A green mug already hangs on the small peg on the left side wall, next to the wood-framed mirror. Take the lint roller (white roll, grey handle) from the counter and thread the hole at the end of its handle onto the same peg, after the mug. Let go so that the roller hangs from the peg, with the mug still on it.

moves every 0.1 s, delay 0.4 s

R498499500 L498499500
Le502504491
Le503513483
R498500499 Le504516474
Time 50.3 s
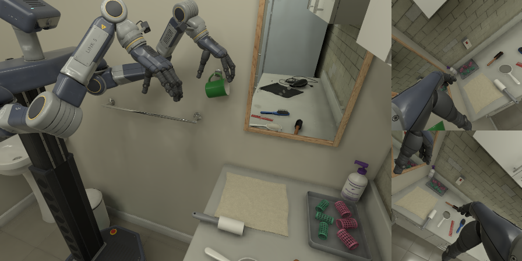C531 R474562406500600500593500463096t515488623i521606624m504606625r487607622l472604602e414562368 L517563445500600500407500537096t515512623i521394624m504394625r487393622l472396602e460565500

Le502516472
Le500514472
Le498513471
Le497508471
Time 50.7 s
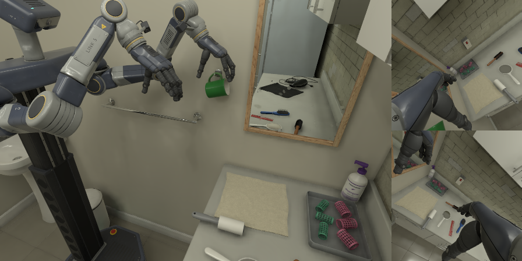C531 R474562406500600500593500463096t515488623i521606624m504606625r487607622l472604602e414562368 L517562445500600499407500537096t515512623i521394624m504394625r487393622l472396602e461570494

Le495507472
Le494504472
L498500499e492504472
Le491500471
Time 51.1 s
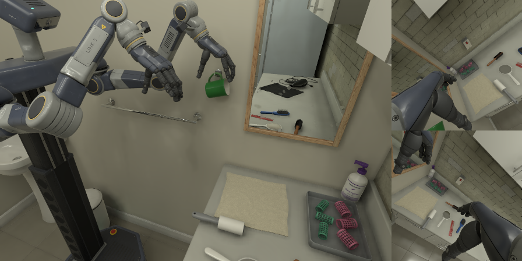C531 R474562405500600500593500463096t515488623i521606624m504606625r487607622l472604602e414562368 L517562445500600499407500537096t515512623i521394624m504394625r487393622l472396602e460575482

Le489499472
Le488496473
Le486494473
Le487490476
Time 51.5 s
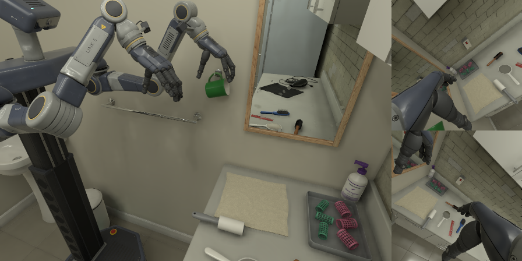C531 R474562405500600500593500463096t515488623i521606624m504606625r487607622l472604602e414562368 L517563444500600499407500537096t515512623i521394624m504394625r487393622l472396602e457577470

Le486490478
Le484487478
Le483486480
Rt500501501i500499501m500498500r500498500l500499501 L498499500e484483483
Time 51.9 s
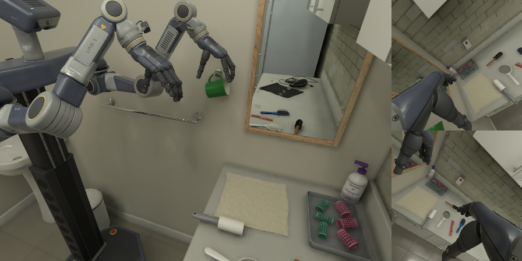C531 R474562405500600500593500463096t515488623i521606624m504606625r487607622l472604602e414562368 L517563444500600499407500537096t515512623i521394624m504394625r487393622l472396602e451574458

R502502500499497499500t500510501i500490501m500490500r500490500l500493504 L498497502502500499500e488486489
R506507499498494498500t500512501i500487501m500488500r500488500l500492504 L498495505503500498500e495491496
R512514498497489497500t500513501i500487500m500488500r500488500l501492504 L500493509505499498500e500494502
R517519498495485496500t500506500i500495500m500495500r500495500l501493503 L501490512506499497500e502494504
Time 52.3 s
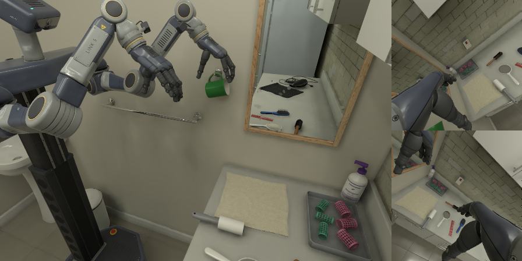C531 R474562405500600500593500463096t515488623i521605624m504606625r487606622l472604602e414562368 L517563444499600499407500537096t515512623i521394624m504394625r487393622l472396602e444568449

R519521497495483496500t500504500i500497500m500495500r500495500l500498501 L501487515508499496500
R519521497495483496500t500506500i500497500m500498500l500497501 L501485517510499495500
R519520496495483495500t500501500i500499500m500499500r500499500l500499500 L500483519511498495500
R518520497495482495500m500499500r500499500 L500483519511498495500
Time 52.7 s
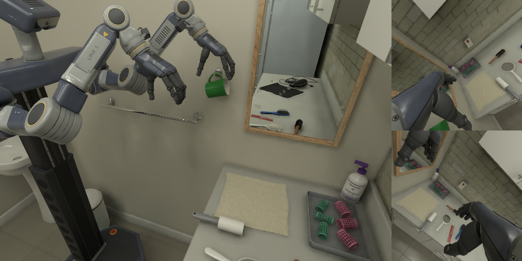C531 R480568404504600495597495478074t515502624i521590625m504592625r488592622l472594607e414567365 L517560448503600506407500536096t515512623i521394624m504394625r487393622l472396602e442565449

R518521496495482495500 L501484519510499495500
R519521496494483495500 L501486518509499496500
R519521496494483496500 L500488515508499496500
R519521497495483496500 L500490512507499497500
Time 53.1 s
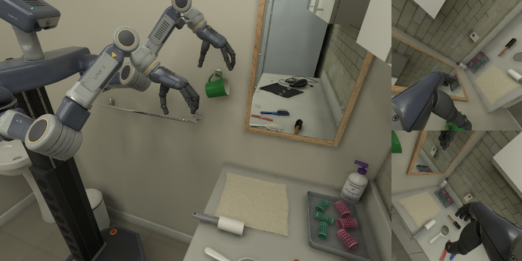C531 R489577402512599489599488506070t515505624i521589625m504590625r488590622l472592608e413576361 L519553456509597522406501534096t515512623i521394624m504394625r487393622l472396602e444563451

R519522496495483495500 L500493508505499498500
R518522496495483495500 L499496505
R517524496495483495500e499514499 L498498502501500499500
R516527497495482495500
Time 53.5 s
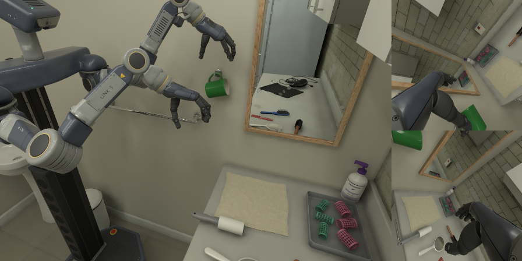C531 R499587401522597485593484533070t515504624i521589625m504590625r488589622l472592608e412584359 L520547463514593534406503533096t515512623i521394624m504394625r487393622l472396602e445561453

R514530497495482495500
R513533497495483496500
R512536497494483496500
R511538497494483495500
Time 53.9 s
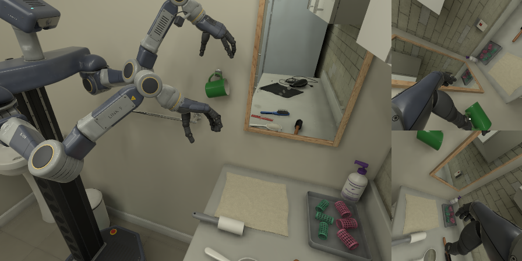C531 R507598399532593485580482557070t515504624i521589625m504590625r488589622l472592608e411591358 L520546465515592536405503533096t515512623i521394624m504394625r487393622l472396602e445561454

R510536498495484495500
R508532498496485496500
R505524498496489497500
R502516499497493498500
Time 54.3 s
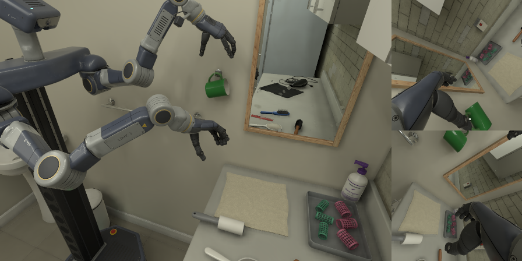C531 R514614397542590487561483577070t515504624i521589625m504590625r488589622l472592608e411600360 L520546465515592536405503533096t515512623i521394624m504394625r487393622l472396602e445561454

R500507500
hold
hold
hold
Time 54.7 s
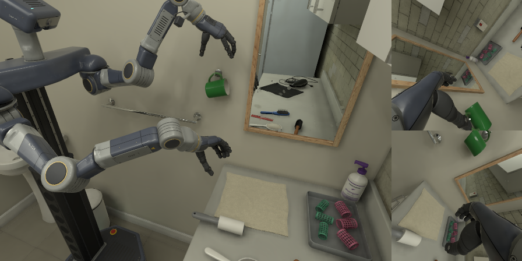C531 R517625397547587490546485587070t515504624i521589625m504590625r488589622l472592608e411605363 L520546465515592536405503533096t515512623i521394624m504394625r487393622l472396602e445561454

hold
hold
R497498501 L497499501
hold
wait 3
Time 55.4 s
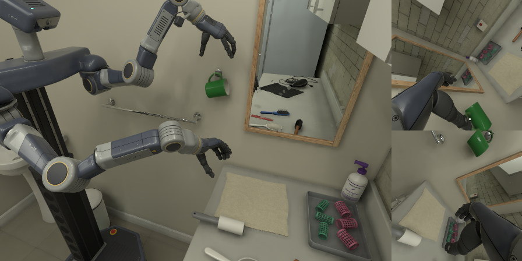C531 R517625397548587490546485588070t515504624i521589625m504590625r488589622l472592608e411605363 L520546465515592536405503533096t515512623i521394624m504394625r487393622l472396602e445561454

R499500500
R498503500e501500500 L498503500e499502500
R498507500e501505500 L498508500e499507500
R498512500e501511501 L498513501e500512501
R499517501e502516502 L498517501e501517502
R499522500e501521502 L499522501e501522501
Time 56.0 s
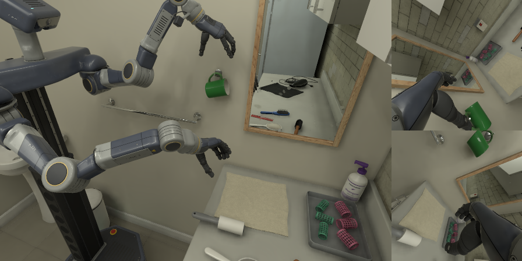C531 R517625397548587490546485588070t515504624i521589625m504590625r488589622l472592608e411605363 L520546465515592536405503532096t515512623i521394624m504394625r487393622l472396602e445562453

R499525500e501523503 L499526501e501526500
R498525501e501523502 L498526500e501526499
R498522501e501522502 L498522500e501522501
R498521500e501521502 L498521501e501521502
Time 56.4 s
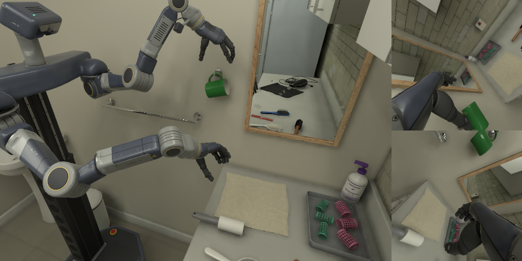C531 R517632397547587490546485588070t515504624i521589625m504590625r488589622l472592608e411612363 L520553465515592536406503533096t515512623i521394624m504394625r487393622l472396602e445570453

R498521500e501521502 L498521501e501521502
R498521500e501521502 L498521501e501521501
R498521500e501520502 L498521501e501521501
R498520501e501519502 L498520500e501520501
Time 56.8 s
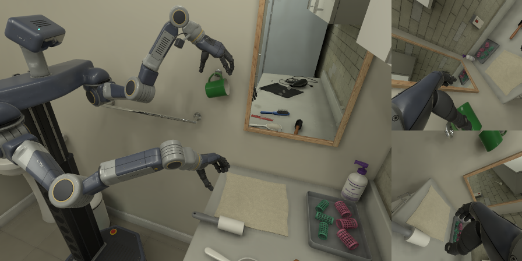C531 R517643397548587490546485588070t515504624i521589625m504590625r488589622l472592608e411623363 L520565465515592536405503533096t515512623i521394624m504394625r487393622l472396602e445581453

R499518501e502518502 L498518500e501518502
R499520501e502520502 L498520500e501520501
R498521500e501521502 L499521501e501521501
R498519500e501519502 L499519501e501519501
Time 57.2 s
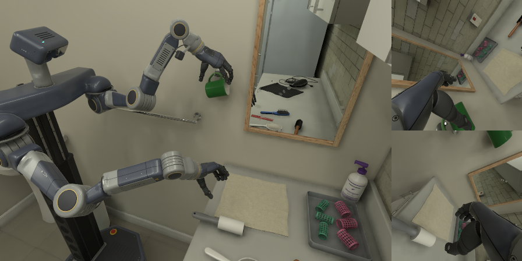C531 R517653397547587490546485588070t515504624i521589625m504590625r488589622l472592608e410632363 L520574465515592536405503533096t515512623i521394624m504394625r487393622l472396602e445590453

R499516500e502517502 L498517501e501517502
R498518501e502519502 L498519500e500519502
R498521501e501521502 L498521500e501521501
R499520500e501520502 L499520500e501520501
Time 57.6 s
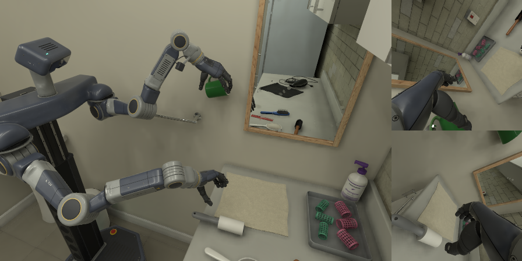C531 R517662397548587490546485588070t515504624i521589625m504590625r488589622l472592608e410641363 L520583465515592536405503533096t515512623i521394624m504394625r487393622l472396602e445599453

R499520500e501519502 L499520500e501520501
R498518500e501518501 L498519501e501519501
R498516500e501517501 L498516501e500516502
R498512500e502515501 L498512500e500512504
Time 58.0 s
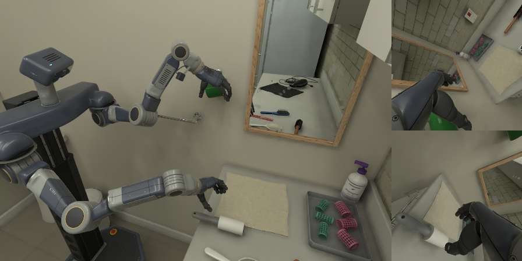C531 R517671397547587490546485588070t515504624i521589625m504590625r488589622l472592608e411650363 L520592465515592536405503533096t515512623i521394624m504394625r487393622l472396602e445608453

R499507501e502510502 L498508501e500508503
R499502501
hold
R498500500
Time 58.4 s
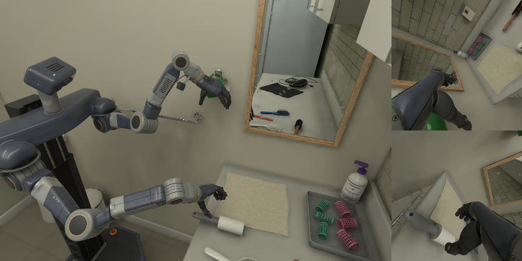C531 R517679397548587490546485588070t515504624i521589625m504590625r488589622l472592608e411658363 L520600465515592536406503533096t515512623i521394624m504394625r487393622l472396602e445615453

hold
hold
R502506500 L499500500
R505512499
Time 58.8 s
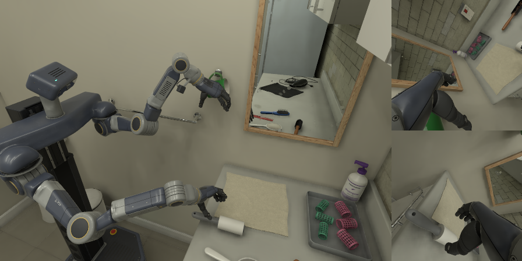C531 R517680397548587490546485588070t515504624i521589625m504590625r488589622l472592608e411659363 L520601465515592536405503532096t515512623i521394624m504394625r487393622l472396602e445616453

R508519499
R510524499
R512526499
R512525498
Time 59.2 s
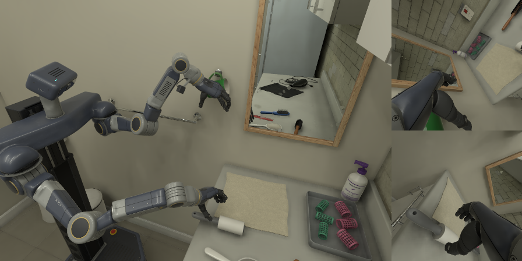C531 R519683396547587490546485588070t515504624i521589625m504590625r488589622l472592608e411660364 L520601465515592536405503533096t515512623i521394624m504394625r487393622l472396602e445616453

R510521498
R507517499500501499500
R505513499
R503510499
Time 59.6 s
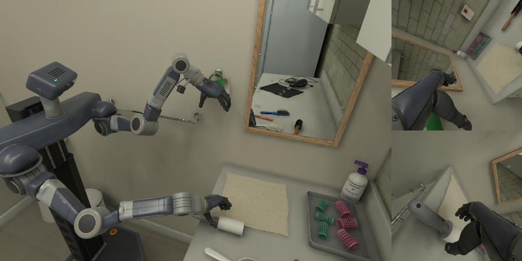C531 R524694396547588490546485588070t515504624i521589625m504590625r488589622l472592608e414660370 L520601465515592536405503533096t515512623i521394624m504394625r487393622l472396602e445616453

hold
R498500501
hold
hold
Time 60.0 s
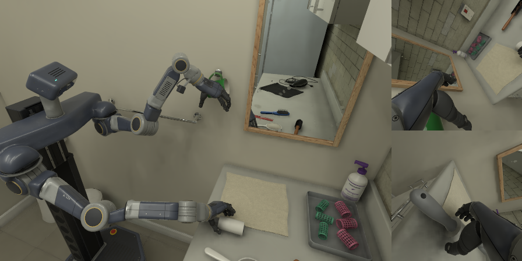C531 R528700395548587490546485587070t515504624i521589625m504590625r488589622l472592608e416659375 L520601465515592536405503533096t515512623i521394624m504394625r487393622l472396602e445616453

hold
hold
hold
R497499500
hold
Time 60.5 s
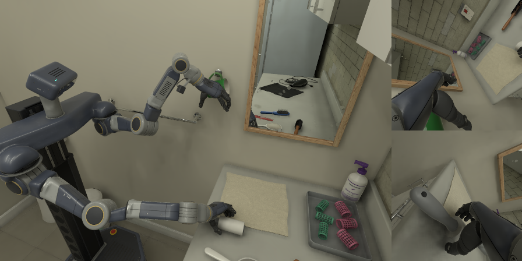C531 R528701395548587490546485587070t515504624i521589625m504590625r488589622l472592608e417659376 L520601465515592536405503533096t515512623i521394624m504394625r487393622l472396602e445616453

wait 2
Rt500505500i500495500m500495500r500495500l500491501
hold
Rt500505500i500495500m500495500r500495500l500492501
Rt500505500i500495500m500495500r500495500l500494500
Rt500505500i500495500m500495500r500495500l500494500
Rt500504500i500495500m500495500r500495500l500495500
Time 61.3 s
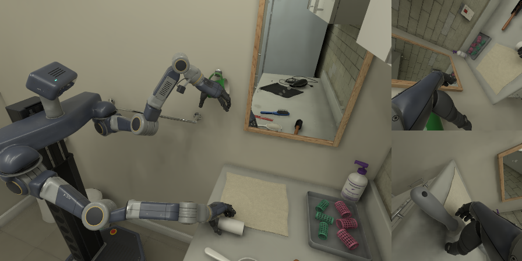C531 R528701395548587490546485587066t515506624i521587625m504587625r488587622l473587609e416660375 L520601465515592536405503533096t515512623i521394624m504394625r487393622l472396602e445616453

Rt500504500i500495500m500495500r500495500l500494500
Rt500504500i500495500m500495500r500495500l500494500
Rt500499500i500495500m500498500r500501500l500495500
Ri500495500m500501500l500495500
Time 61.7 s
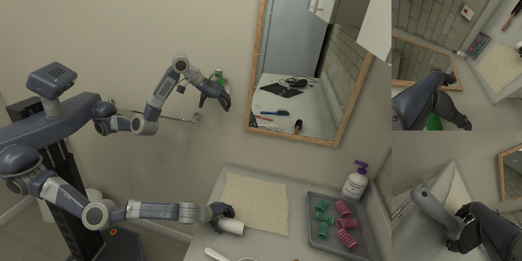C531 R528701395548587490546485587053t515512624i521580625m504581625r488581622l472578609e416660375 L520601465515592536405503533096t515512623i521394624m504394625r487393622l472396602e445616453

Ri500495500l500495500
Rt500505500i500499500m500498500r500499500l500502500
Rt500514499i500496499m500495499
Rt501522497i500492498m500493499r500497500
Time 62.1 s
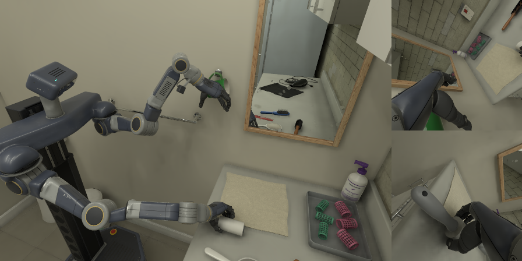C531 R528701395548587490546485587049t515512624i521575625m504578626r487579622l472571609e416660375 L520601465515592536405503533096t515512623i521394624m504394625r487393622l472396602e445616453

Rt501523496i500489497m500493498r500497499
Rt501523496i499487497m500491498r500497499l500498500
hold
hold
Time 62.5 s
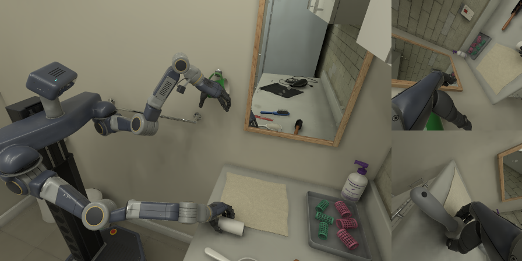C531 R528701395548587490546485587046t515514625i521574625m504577626r488579622l472572609e416660375 L520601465515592536405503533096t515512623i521394624m504394625r487393622l472396602e445616453

hold
hold
R497497500 L498497500
R497493500e502490502 L498493500e501494502
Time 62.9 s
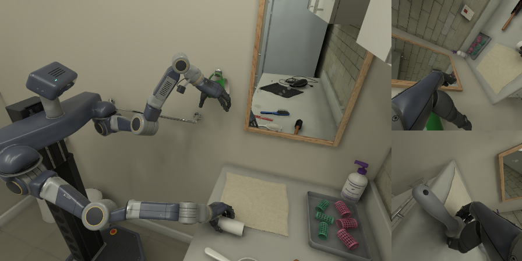C531 R528701395548587490546485587045t516515625i521573625m504577625r487578621l472570609e416660375 L520601465515592536405503533096t515512623i521394624m504394625r487393622l472396602e445616453

R498488501e502484502 L498489500e501489501
R498483501e502481503 L498485501e501485501
R497480501e501480503 L498482500e501482501
R497476500e501477502 L498477501e501478502
R497474500e501476502 L498475500e500475503
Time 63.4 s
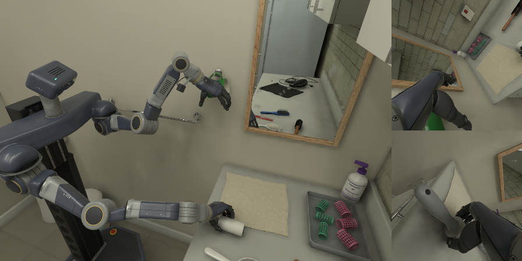C531 R528698395548587490546485587045t516515625i520573625m504577625r487578621l472570609e416657375 L520599465515592536405503532096t515512623i521394624m504394625r487393622l472396602e445613453

R497474500e502476502 L499474500e500474503
R497474501t499523495e502476502 L499476500e501476502
R497475501e502475502 L498477501e501477502
R498477501e502475503 L498478500e501478501
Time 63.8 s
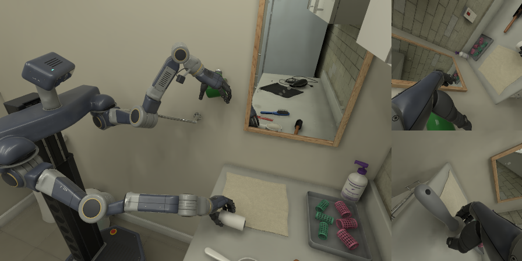C531 R528689395548587490547485587045t516515625i520573625m504577625r487577621l472570609e416648375 L520589465515592536405503533096t515512623i521394624m504394625r487393622l472396602e445604454

R498478500e502476503 L498478500e500478501
R497477500e502477503 L498478500e500478501
R497476500e501477502 L498478500e501478502
R497478501e502477503 L498479500e501479501
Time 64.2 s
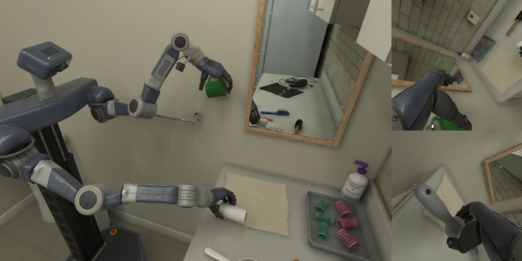C531 R528678395548587490547485587044t516515624i520573625m504577625r487578621l472570609e416638375 L520579465515592536405503532096t515512623i521394624m504394625r487393622l472396602e445594454

R497478501e502476503 L498479501e501479501
R497477501e502476503 L498478500e501478501
R497476500e502476503 L498477500e501477502
R497477500e502475503 L498477500e501477502
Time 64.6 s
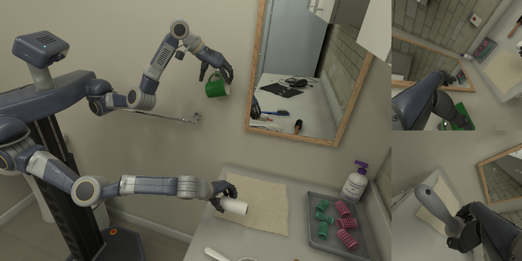C531 R528669395548587490546485587044t516515624i520573625m504577625r487578621l472570609e416629375 L520569465515592536405503532096t515512623i521394624m504394625r487393622l472396602e445584454

R497477500e502475503 L498477501e500477502
R497476500e502475503 L498477501e500477501
R497476501e502475503 L498478500e500478501
R497476501e502475503 L498477500e501477502
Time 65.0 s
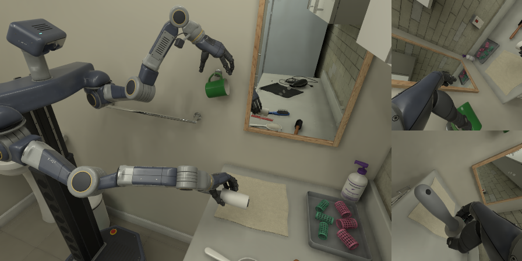C531 R528659395548587490546485587044t516515624i520573625m504577625r487578621l472570609e416619375 L520560465515592536405503533096t515512623i521394624m504394625r487393622l472396602e445575454

R497476501e502475503 L498476500e501476502
R497476500e502475503 L498477501e501477502
R497477500t498522496i500487498r500498500e502475503 L498478500e501478501
R497476500e502475503 L498477500e500477501
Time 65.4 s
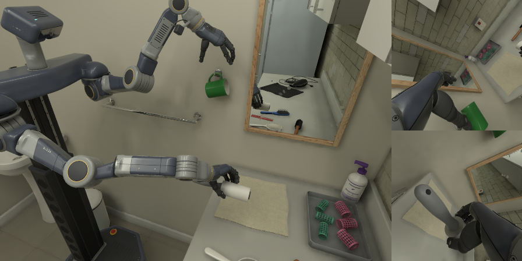C531 R528649395548587490546485587044t516515624i520573625m504577625r487578621l472570609e416609375 L520550465515592536406503533096t515512623i521394624m504394625r487393622l472396602e445565454

R497476501e502475503 L498477500e500477501
R497477501e502475503 L497478500e501478501
R497480500e502476504 L497480501e501480500
R497483500e502477505 L498484501e501484499
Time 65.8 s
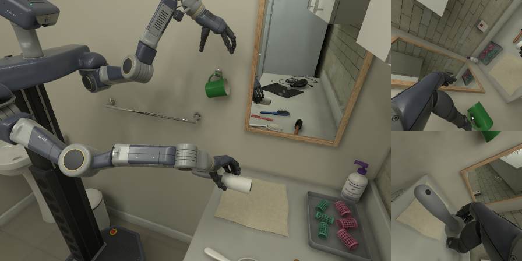C531 R528639395548587490546485587045t515515624i521573625m504577625r487578621l472570609e416599375 L520540465515592536405503532096t515512623i521394624m504394625r487393622l472396602e445555454

R497487501e502483504 L498488500e501488500
R497492501e502490503 L498493500e501492501
R497496500
hold
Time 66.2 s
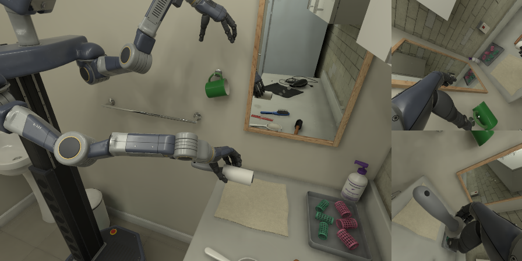C531 R528631395548587490546485587045t514515624i521573626m504577625r487578621l472570609e416590375 L520531465515592536405503533096t515512623i521394624m504394625r487393622l472396602e445546453

hold
Rt501523495 L498498501
hold
hold
Le507503508
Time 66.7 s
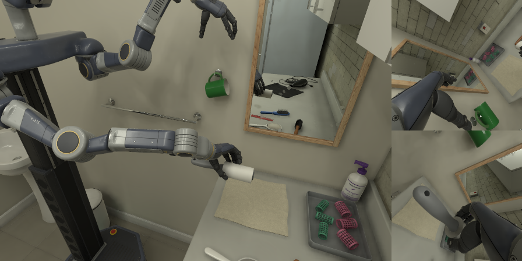C531 R528629395548587490546485587045t514515624i521573626m504577625r487578621l472570609e416588375 L520530465515592536406503533096t515512623i521394624m504394625r487393622l472396602e445545453

L498499500e513506515
Le514507518
Le513505518
Le513505520
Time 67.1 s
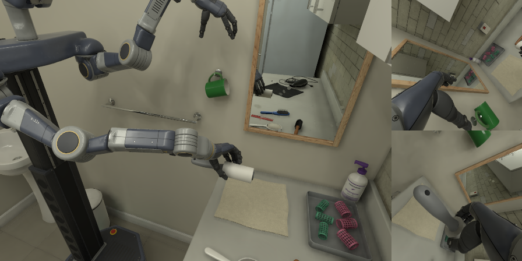C531 R528629395548587490546485587045t515515624i521573626m504577625r487578621l472570609e416588375 L520530465516592536406503533096t515512623i521394624m504394625r487393622l472396602e446545454

Le512504521
R496498502 L498499502e510500519
R496495504502502500500 L499500504498501502500
R496493507504505501500 L499501507497501503500
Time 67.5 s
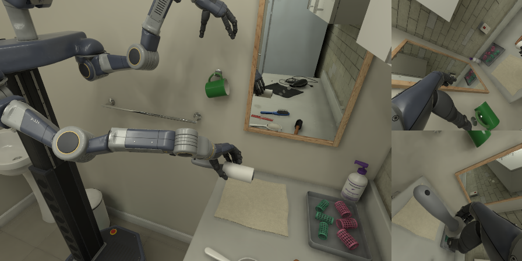C531 R528629395548587490546485587045t515515624i521573626m504577625r487578621l472570609e416588375 L520530465515592537406503533096t515512623i521394624m504394625r487393622l472396602e452549462

R495490511505508501500 L500502510496501504500
R495487515507510501500 L502503514495502505500
R495485518509512501500 L503504519494502506500
R495483521511513502500 L503506521494502507500
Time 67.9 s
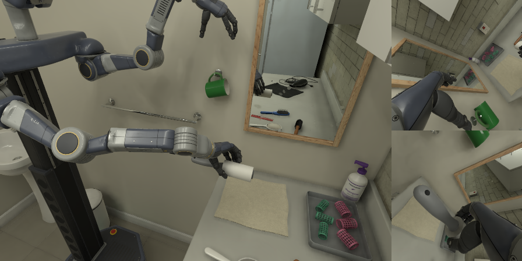C531 R527628397547588491550483585045t515515624i521573626m504577625r487578621l472570609e416589374 L520530466513593535406501533096t515512623i521394624m504394625r487393622l472396602e454548468

R495482523511514502500 L503505520494502507500
R494482523511514502500 L503504518494502506500
R494482522512514502500 L502504514495502505500
R494482521512515502500 L500503510497502504500
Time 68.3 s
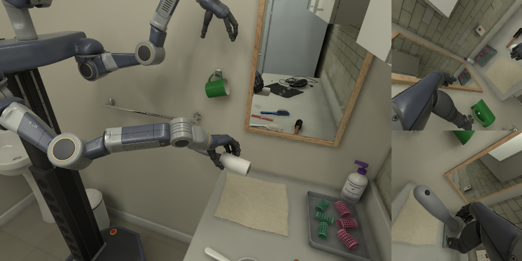C531 R526622404543590495564474572045t515515624i521573626m504577625r487578621l472570609e413592371 L522533473505596526407495536096t515512623i521394624m504394625r487393622l472396602e456545474

R494483522511515502500 L499501506498501502500
R494483522511514502500 L498500502
R495482522511514502500e505495509
R495482522511515502500e505494510 L498499500500500500500
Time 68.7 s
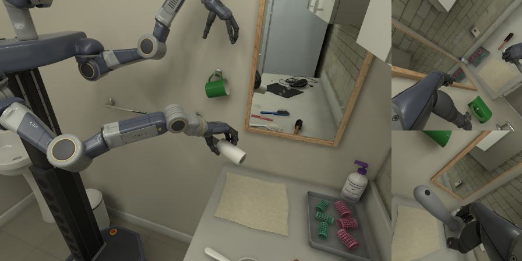C531 R525615415540592501579465551045t515515624i521573626m504577625r487578621l472570609e413592371 L524535480497598519409490539096t515512623i521394624m504394625r487393622l472396602e456542480

R494483521511515502500 L498499500
R494483522511514502500
R495482522512514502500
R495482521512515502500
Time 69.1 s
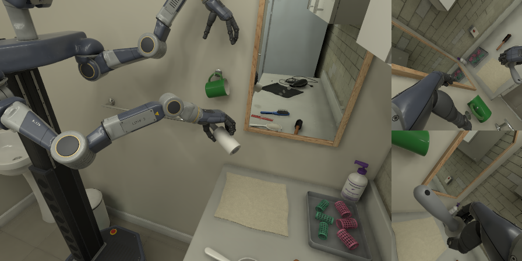C531 R523608424538592507588461527045t515515624i521573626m504577625r487578621l472570609e415591374 L524535480497598518409490540096t515512623i521394624m504394625r487393622l472396602e456541481

R494483521511515502500
R495483523510514501500
R497482527510513501500
R500481530508511502500
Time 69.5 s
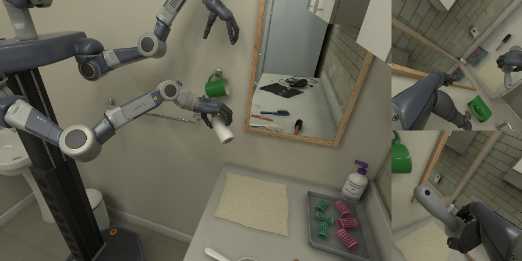C531 R522601434538591515592462500045t515515624i521573626m504577625r487578621l472570609e417590382 L524535481497598518409490540096t515512623i521394624m504394625r487393622l472396602e456541481

R504483531505507501500
R507487529502503500500
R506490522501501500500
R504492515
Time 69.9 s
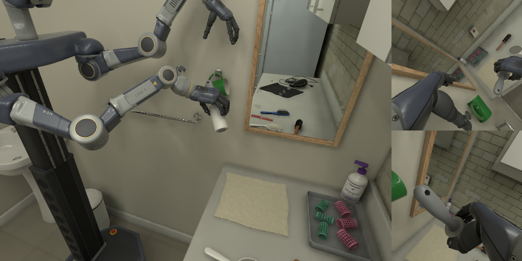C531 R522593446539590521591466477045t515515624i521573626m504577625r487578621l472570609e421585393 L524535481497598518409490540096t515512623i521394624m504394625r487393622l472396602e456541481

R502495508
R499497503
R498497501
hold
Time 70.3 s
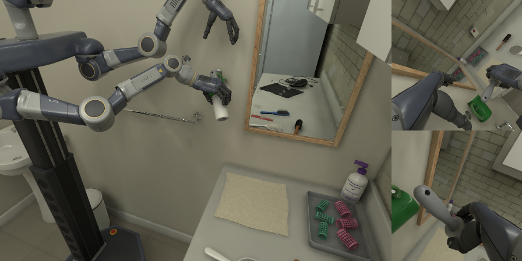C531 R525589457539589522591467473045t515515624i521573626m504577625r487578621l472570609e422578405 L524535481497598518409490540096t515512623i521394624m504394625r487393622l472396602e456541481

hold
hold
hold
hold
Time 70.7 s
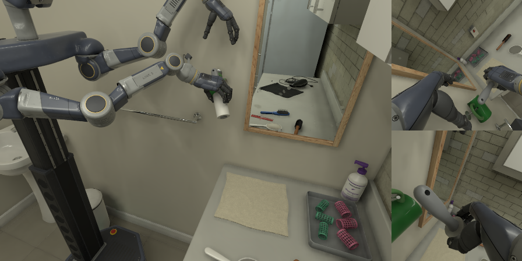C531 R526589459539589522590467473045t515515624i521573626m504577625r487578621l472570609e422576407 L524535480497598518409490540096t515512623i521394624m504394625r487393622l472396602e456541481

R497499498
hold
hold
hold
hold
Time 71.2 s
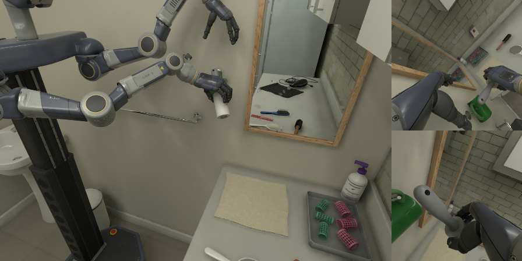C531 R526589459539589522590467473045t515515624i521573626m504577625r487578621l472570609e422576407 L524535481497598518409490540096t515512623i521394624m504394625r487393622l472396602e456541481

L497499499
L496499498
hold
Rt502523496r500498501
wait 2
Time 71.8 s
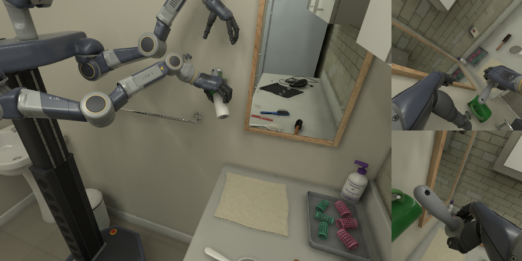C531 R526589459539589522590467473045t515515624i521573626m504577625r487578621l472570609e422577407 L524535481497598518409490540096t515512623i521394624m504394625r487393622l472396602e456541481

R498499500m501492498r500497500
R498500502500499501500
R498500504500497502500
R498501505500496503500
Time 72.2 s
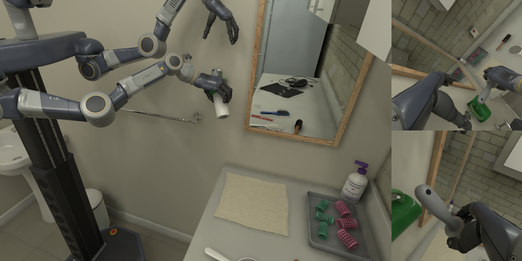C531 R526589458539589522590467473044t516515624i521573626m504577625r487577622l472570609e422577407 L524535480497598518409490540096t515512623i521394624m504394625r487393622l472396602e456542481

R498502506500496504500
R498502507500496504500t499523495r500497499
R498501507500496503500
R497501506500496503500
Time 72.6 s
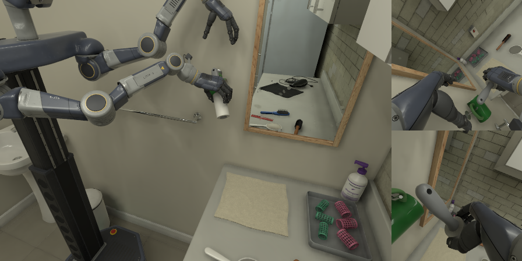C531 R526589460536590523592469476045t516515624i521573626m504577625r487577622l472570609e422575408 L524535480497598518409490540096t515512623i521394624m504394625r487393622l472396602e456542481

R497500504
R498500502500499501500
R498500500500499501500
R497499499
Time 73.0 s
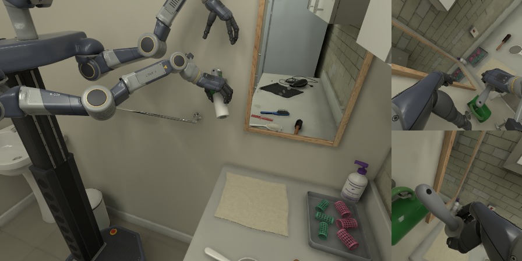C531 R526591464530592525595474482044t516515624i521573626m504577625r487577622l472570609e422572413 L524535480497598518409490540096t515512623i521394624m504394625r487393622l472396602e456542481

hold
hold
hold
hold
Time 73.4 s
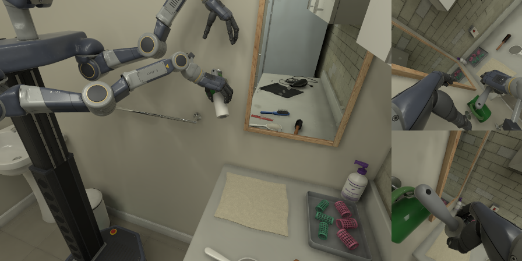C531 R526592465527593526596477484044t516515624i521573626m504577625r487577622l472570609e421571414 L524535480497598518409490540096t515512623i521394624m504394625r487393622l472396602e456542480

hold
R497499498
R496499497
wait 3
R497499501
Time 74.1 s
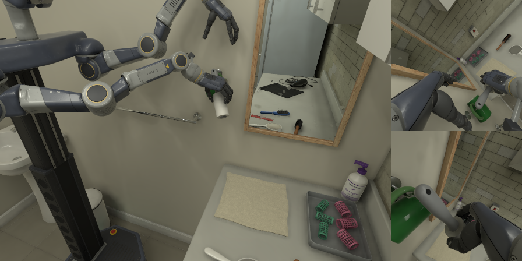C531 R526592464527593525596477484044t516515624i521573626m504577625r487577622l472570609e421571414 L524535480497598518409490540096t515512623i521394624m504394625r487393622l472396602e456542481

R497500502
R497501503
R497502502
R498502502499500500500
R498503502
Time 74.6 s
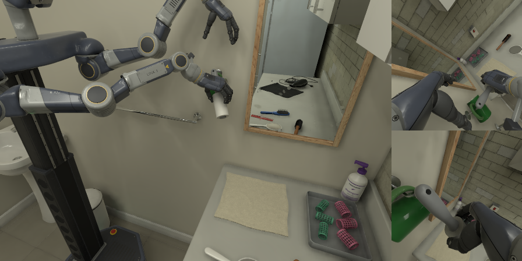C531 R526592465527593526596477484044t516515624i521573626m504577625r487577622l472570609e421571414 L524535480497598518409490540096t515512623i521394624m504394625r487393622l472396602e456542481

R498502503
R498502502
R498502502500500499500
R498502503501500499500
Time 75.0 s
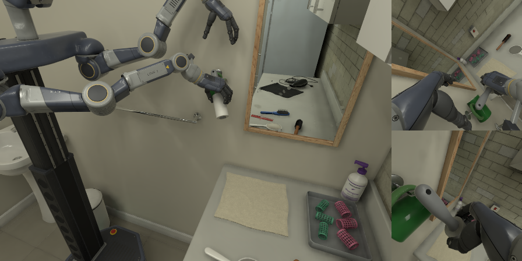C531 R526593466527593525596477484044t516515624i521573626m504577625r487577622l472570609e421570417 L524535480497598518409490540096t515512623i521394624m504394625r487393622l472396602e456542481

R498503503501501499500t498523496r501497500
R498502503501502498500
R498503502
R498503502501501499500
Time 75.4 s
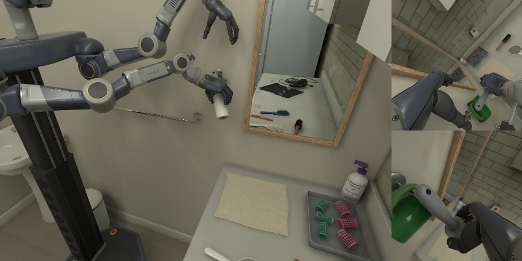C531 R527595468527593525596476484044t516515624i521573626m504577625r487577622l472570609e420570419 L524535480497598518409490540096t515512623i521394624m504394625r487393622l472396602e456542481

R497502503501501498500
R497502502
R498501501501500499500
R497500500
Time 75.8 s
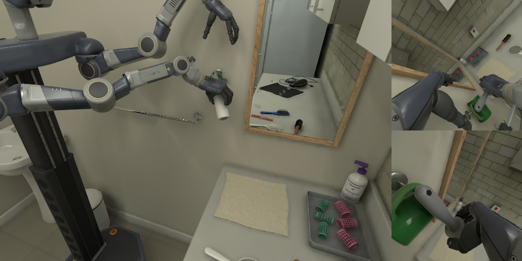C531 R528596470529592526595475482045t515515624i521572626m504577625r488577622l472570609e420570421 L524535480497598518409490540096t515512623i521394624m504394625r487393622l472396602e456542480

hold
Rt500523495
hold
R497499499500500499500
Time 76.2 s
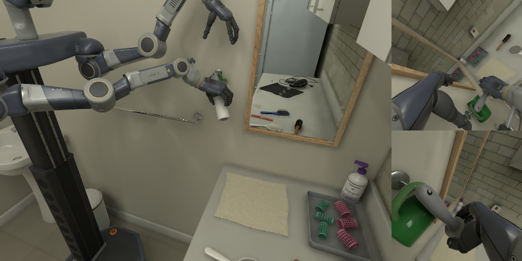C531 R528597471531591527594474480045t515515624i521572626m504577625r488577622l472570609e420570421 L524535480497598518409490540096t515512623i521394624m504394625r487393622l472396602e456542480

hold
hold
R494500499502501501500
R492502501504503503500
R490504503506505505500
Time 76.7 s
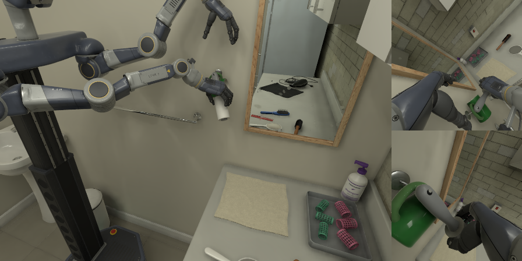C531 R528598471531591527594473480044t515515624i521573626m504577625r488577622l472570609e420570421 L524535480497598518409490540096t515512623i521394624m504394625r487393622l472396602e456542480

R488505505508506507500
R486506506510507508500
R485506507511507508500
R486505507510507508500
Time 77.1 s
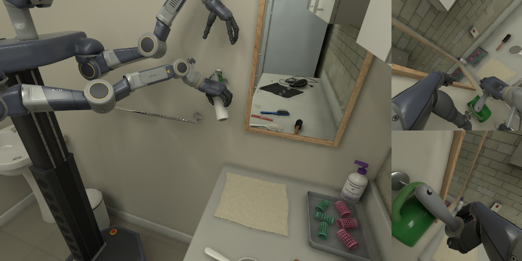C531 R527599472529591530594477476044t515515624i521573626m504577625r488577622l472570609e419571422 L524535480497598518409490540096t515512623i521394624m504394625r487393622l472396602e456542480

R488504505508506507500
R490502504506504505500t501523496
R493501502504503503500
R495499501
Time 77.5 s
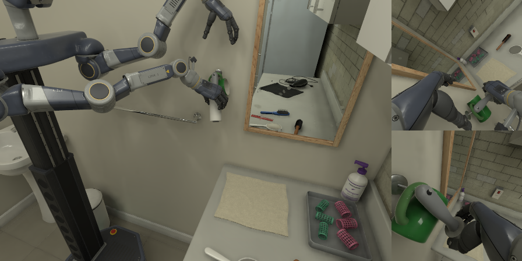C531 R522602476522589541593493464044t515515624i521573626m504577625r488577622l472570609e419572422 L524535480497598518409490540096t515512623i521394624m504394625r487393622l472396602e456542481

hold
R496499498500500500500
hold
hold
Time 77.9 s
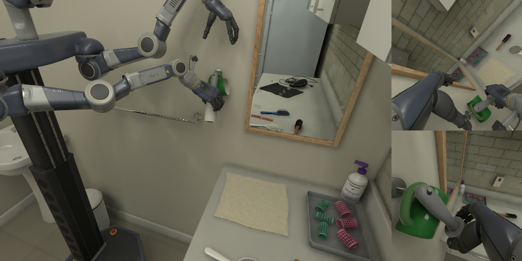C531 R520603479519586547591502458045t515515624i521572626m504577625r488577622l472570609e419572423 L524535480497598518409490540096t515512623i521394624m504394625r487393622l472396602e456542480

Rt501517497i500490498m500494499r500497499
Rt500506500i500497500m500498500r500499500
Rt500499500i500501500m500501500r500501500l500501500
Rt500498500i500502500m500502500r500503500l500503500
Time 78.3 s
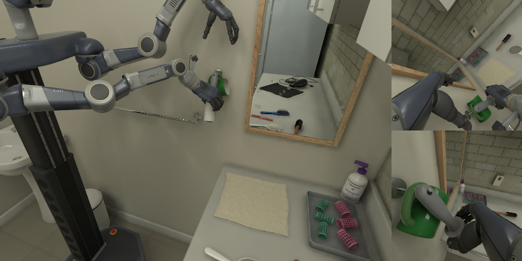C531 R519603478519586547591503458045t515515624i521573626m504577625r488577622l472570609e419572423 L524535480497598518409490540096t515512623i521394624m504394625r487393622l472396602e456542480

Rt500497500i500503500m500504500r500504500l500504500
Rt500496500i500504500m500504500r500505500l500505500
Rt500490500i500514500m500511500r500511500l500517500
Rt499490500i500516500m500511500r500511499l501517499
hold
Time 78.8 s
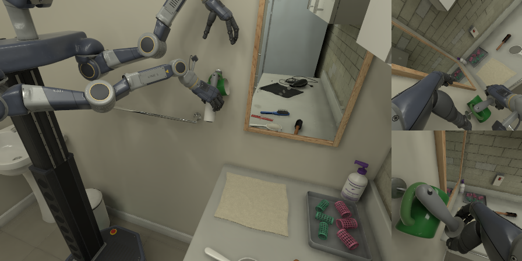C531 R519603479519586547591503458050t516512624i521575626m504579626r488580622l472573609e419572423 L524535480497598518409490540096t515512623i521394624m504394625r487393622l472396602e456542481

Rl501505498
R497499498t500497500i500503500m500504500r500504500l499507498
R495496493r500503500
R492494486e506509479
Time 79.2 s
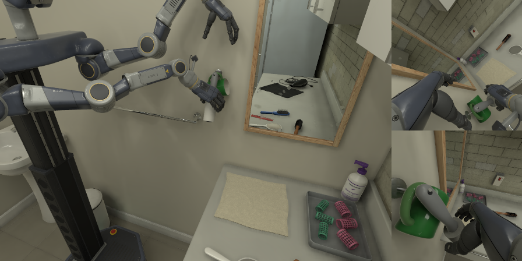C531 R519603478519586547591503458074t515502625i521591626m504591626r488591621l473589609e419572423 L524535480497598518409490540096t515512623i521394624m504394625r487393622l472396602e456542480

R489491478
R486488471
R484485464
R482483459
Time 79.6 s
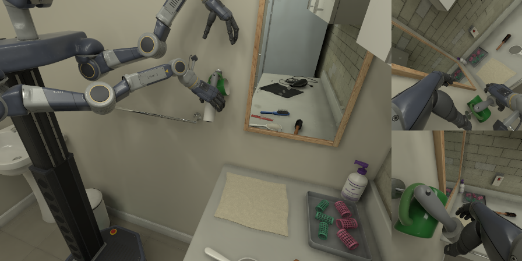C531 R518602476519586546591502458080t515499625i521594626m504594626r487595621l472595607e420575418 L524535481497598518409490540096t515512623i521394624m504394625r487393622l472396602e456542480

R481481457
R482481459
R485485466
R489489476
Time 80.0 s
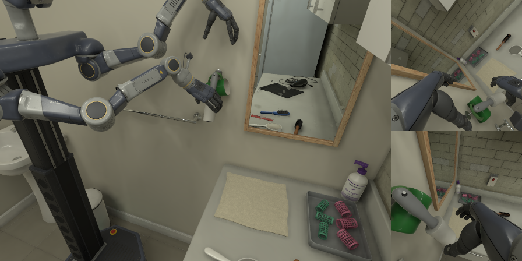C531 R512596461520586547591502458080t515499625i521594626m504594626r487595621l472596607e421583402 L524535480497598518409490540096t515512623i521394624m504394625r487393622l472396602e456542480

R494494487
hold
hold
R498499500
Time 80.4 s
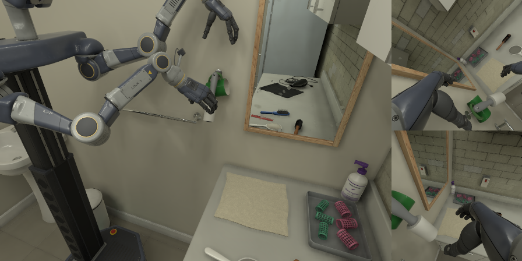C531 R506590447520586547591502458080t515499625i521594626m504594626r487595621l472596607e420586390 L523535480497598518409490540096t515512623i521394624m504394625r487393622l472396602e456542481

hold
hold
hold
hold
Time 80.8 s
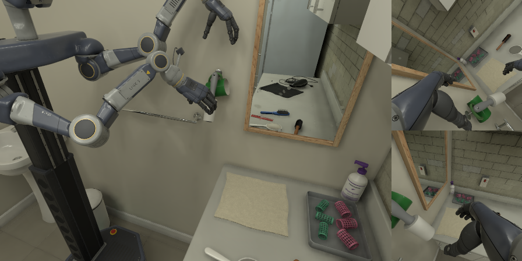C531 R506589446519586547591503458080t515499625i521594626m504594626r487595621l472596607e420586390 L524535481497598518409490540096t515512623i521394624m504394625r487393622l472396602e456542481

hold
hold
hold
hold
hold
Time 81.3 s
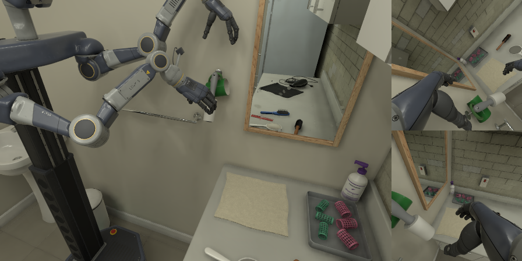C531 R506589446519586547591503458080t515499625i521594626m504594626r487595621l472596607e420586390 L524535480497598518409490540096t515512623i521394624m504394625r487393622l472396602e456542481

hold
hold
hold
hold
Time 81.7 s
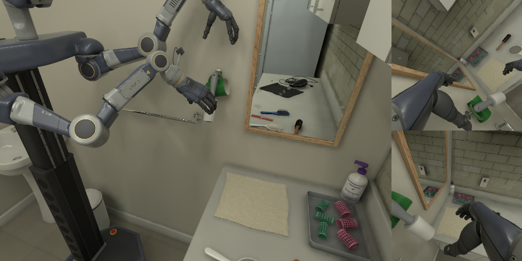C531 R506589446519586547591503458080t515499625i521594626m504594626r487595621l472596607e420586390 L524535480497598518409490540096t515512623i521394624m504394625r487393622l472396602e456542481

hold
hold
hold
hold
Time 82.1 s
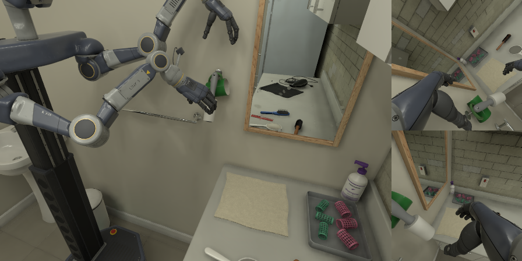C531 R506589446519586547591503458080t515499625i521594626m504594626r487595621l472596607e420586390 L524535480497598518409490540096t515512623i521394624m504394625r487393622l472396602e456542481

done
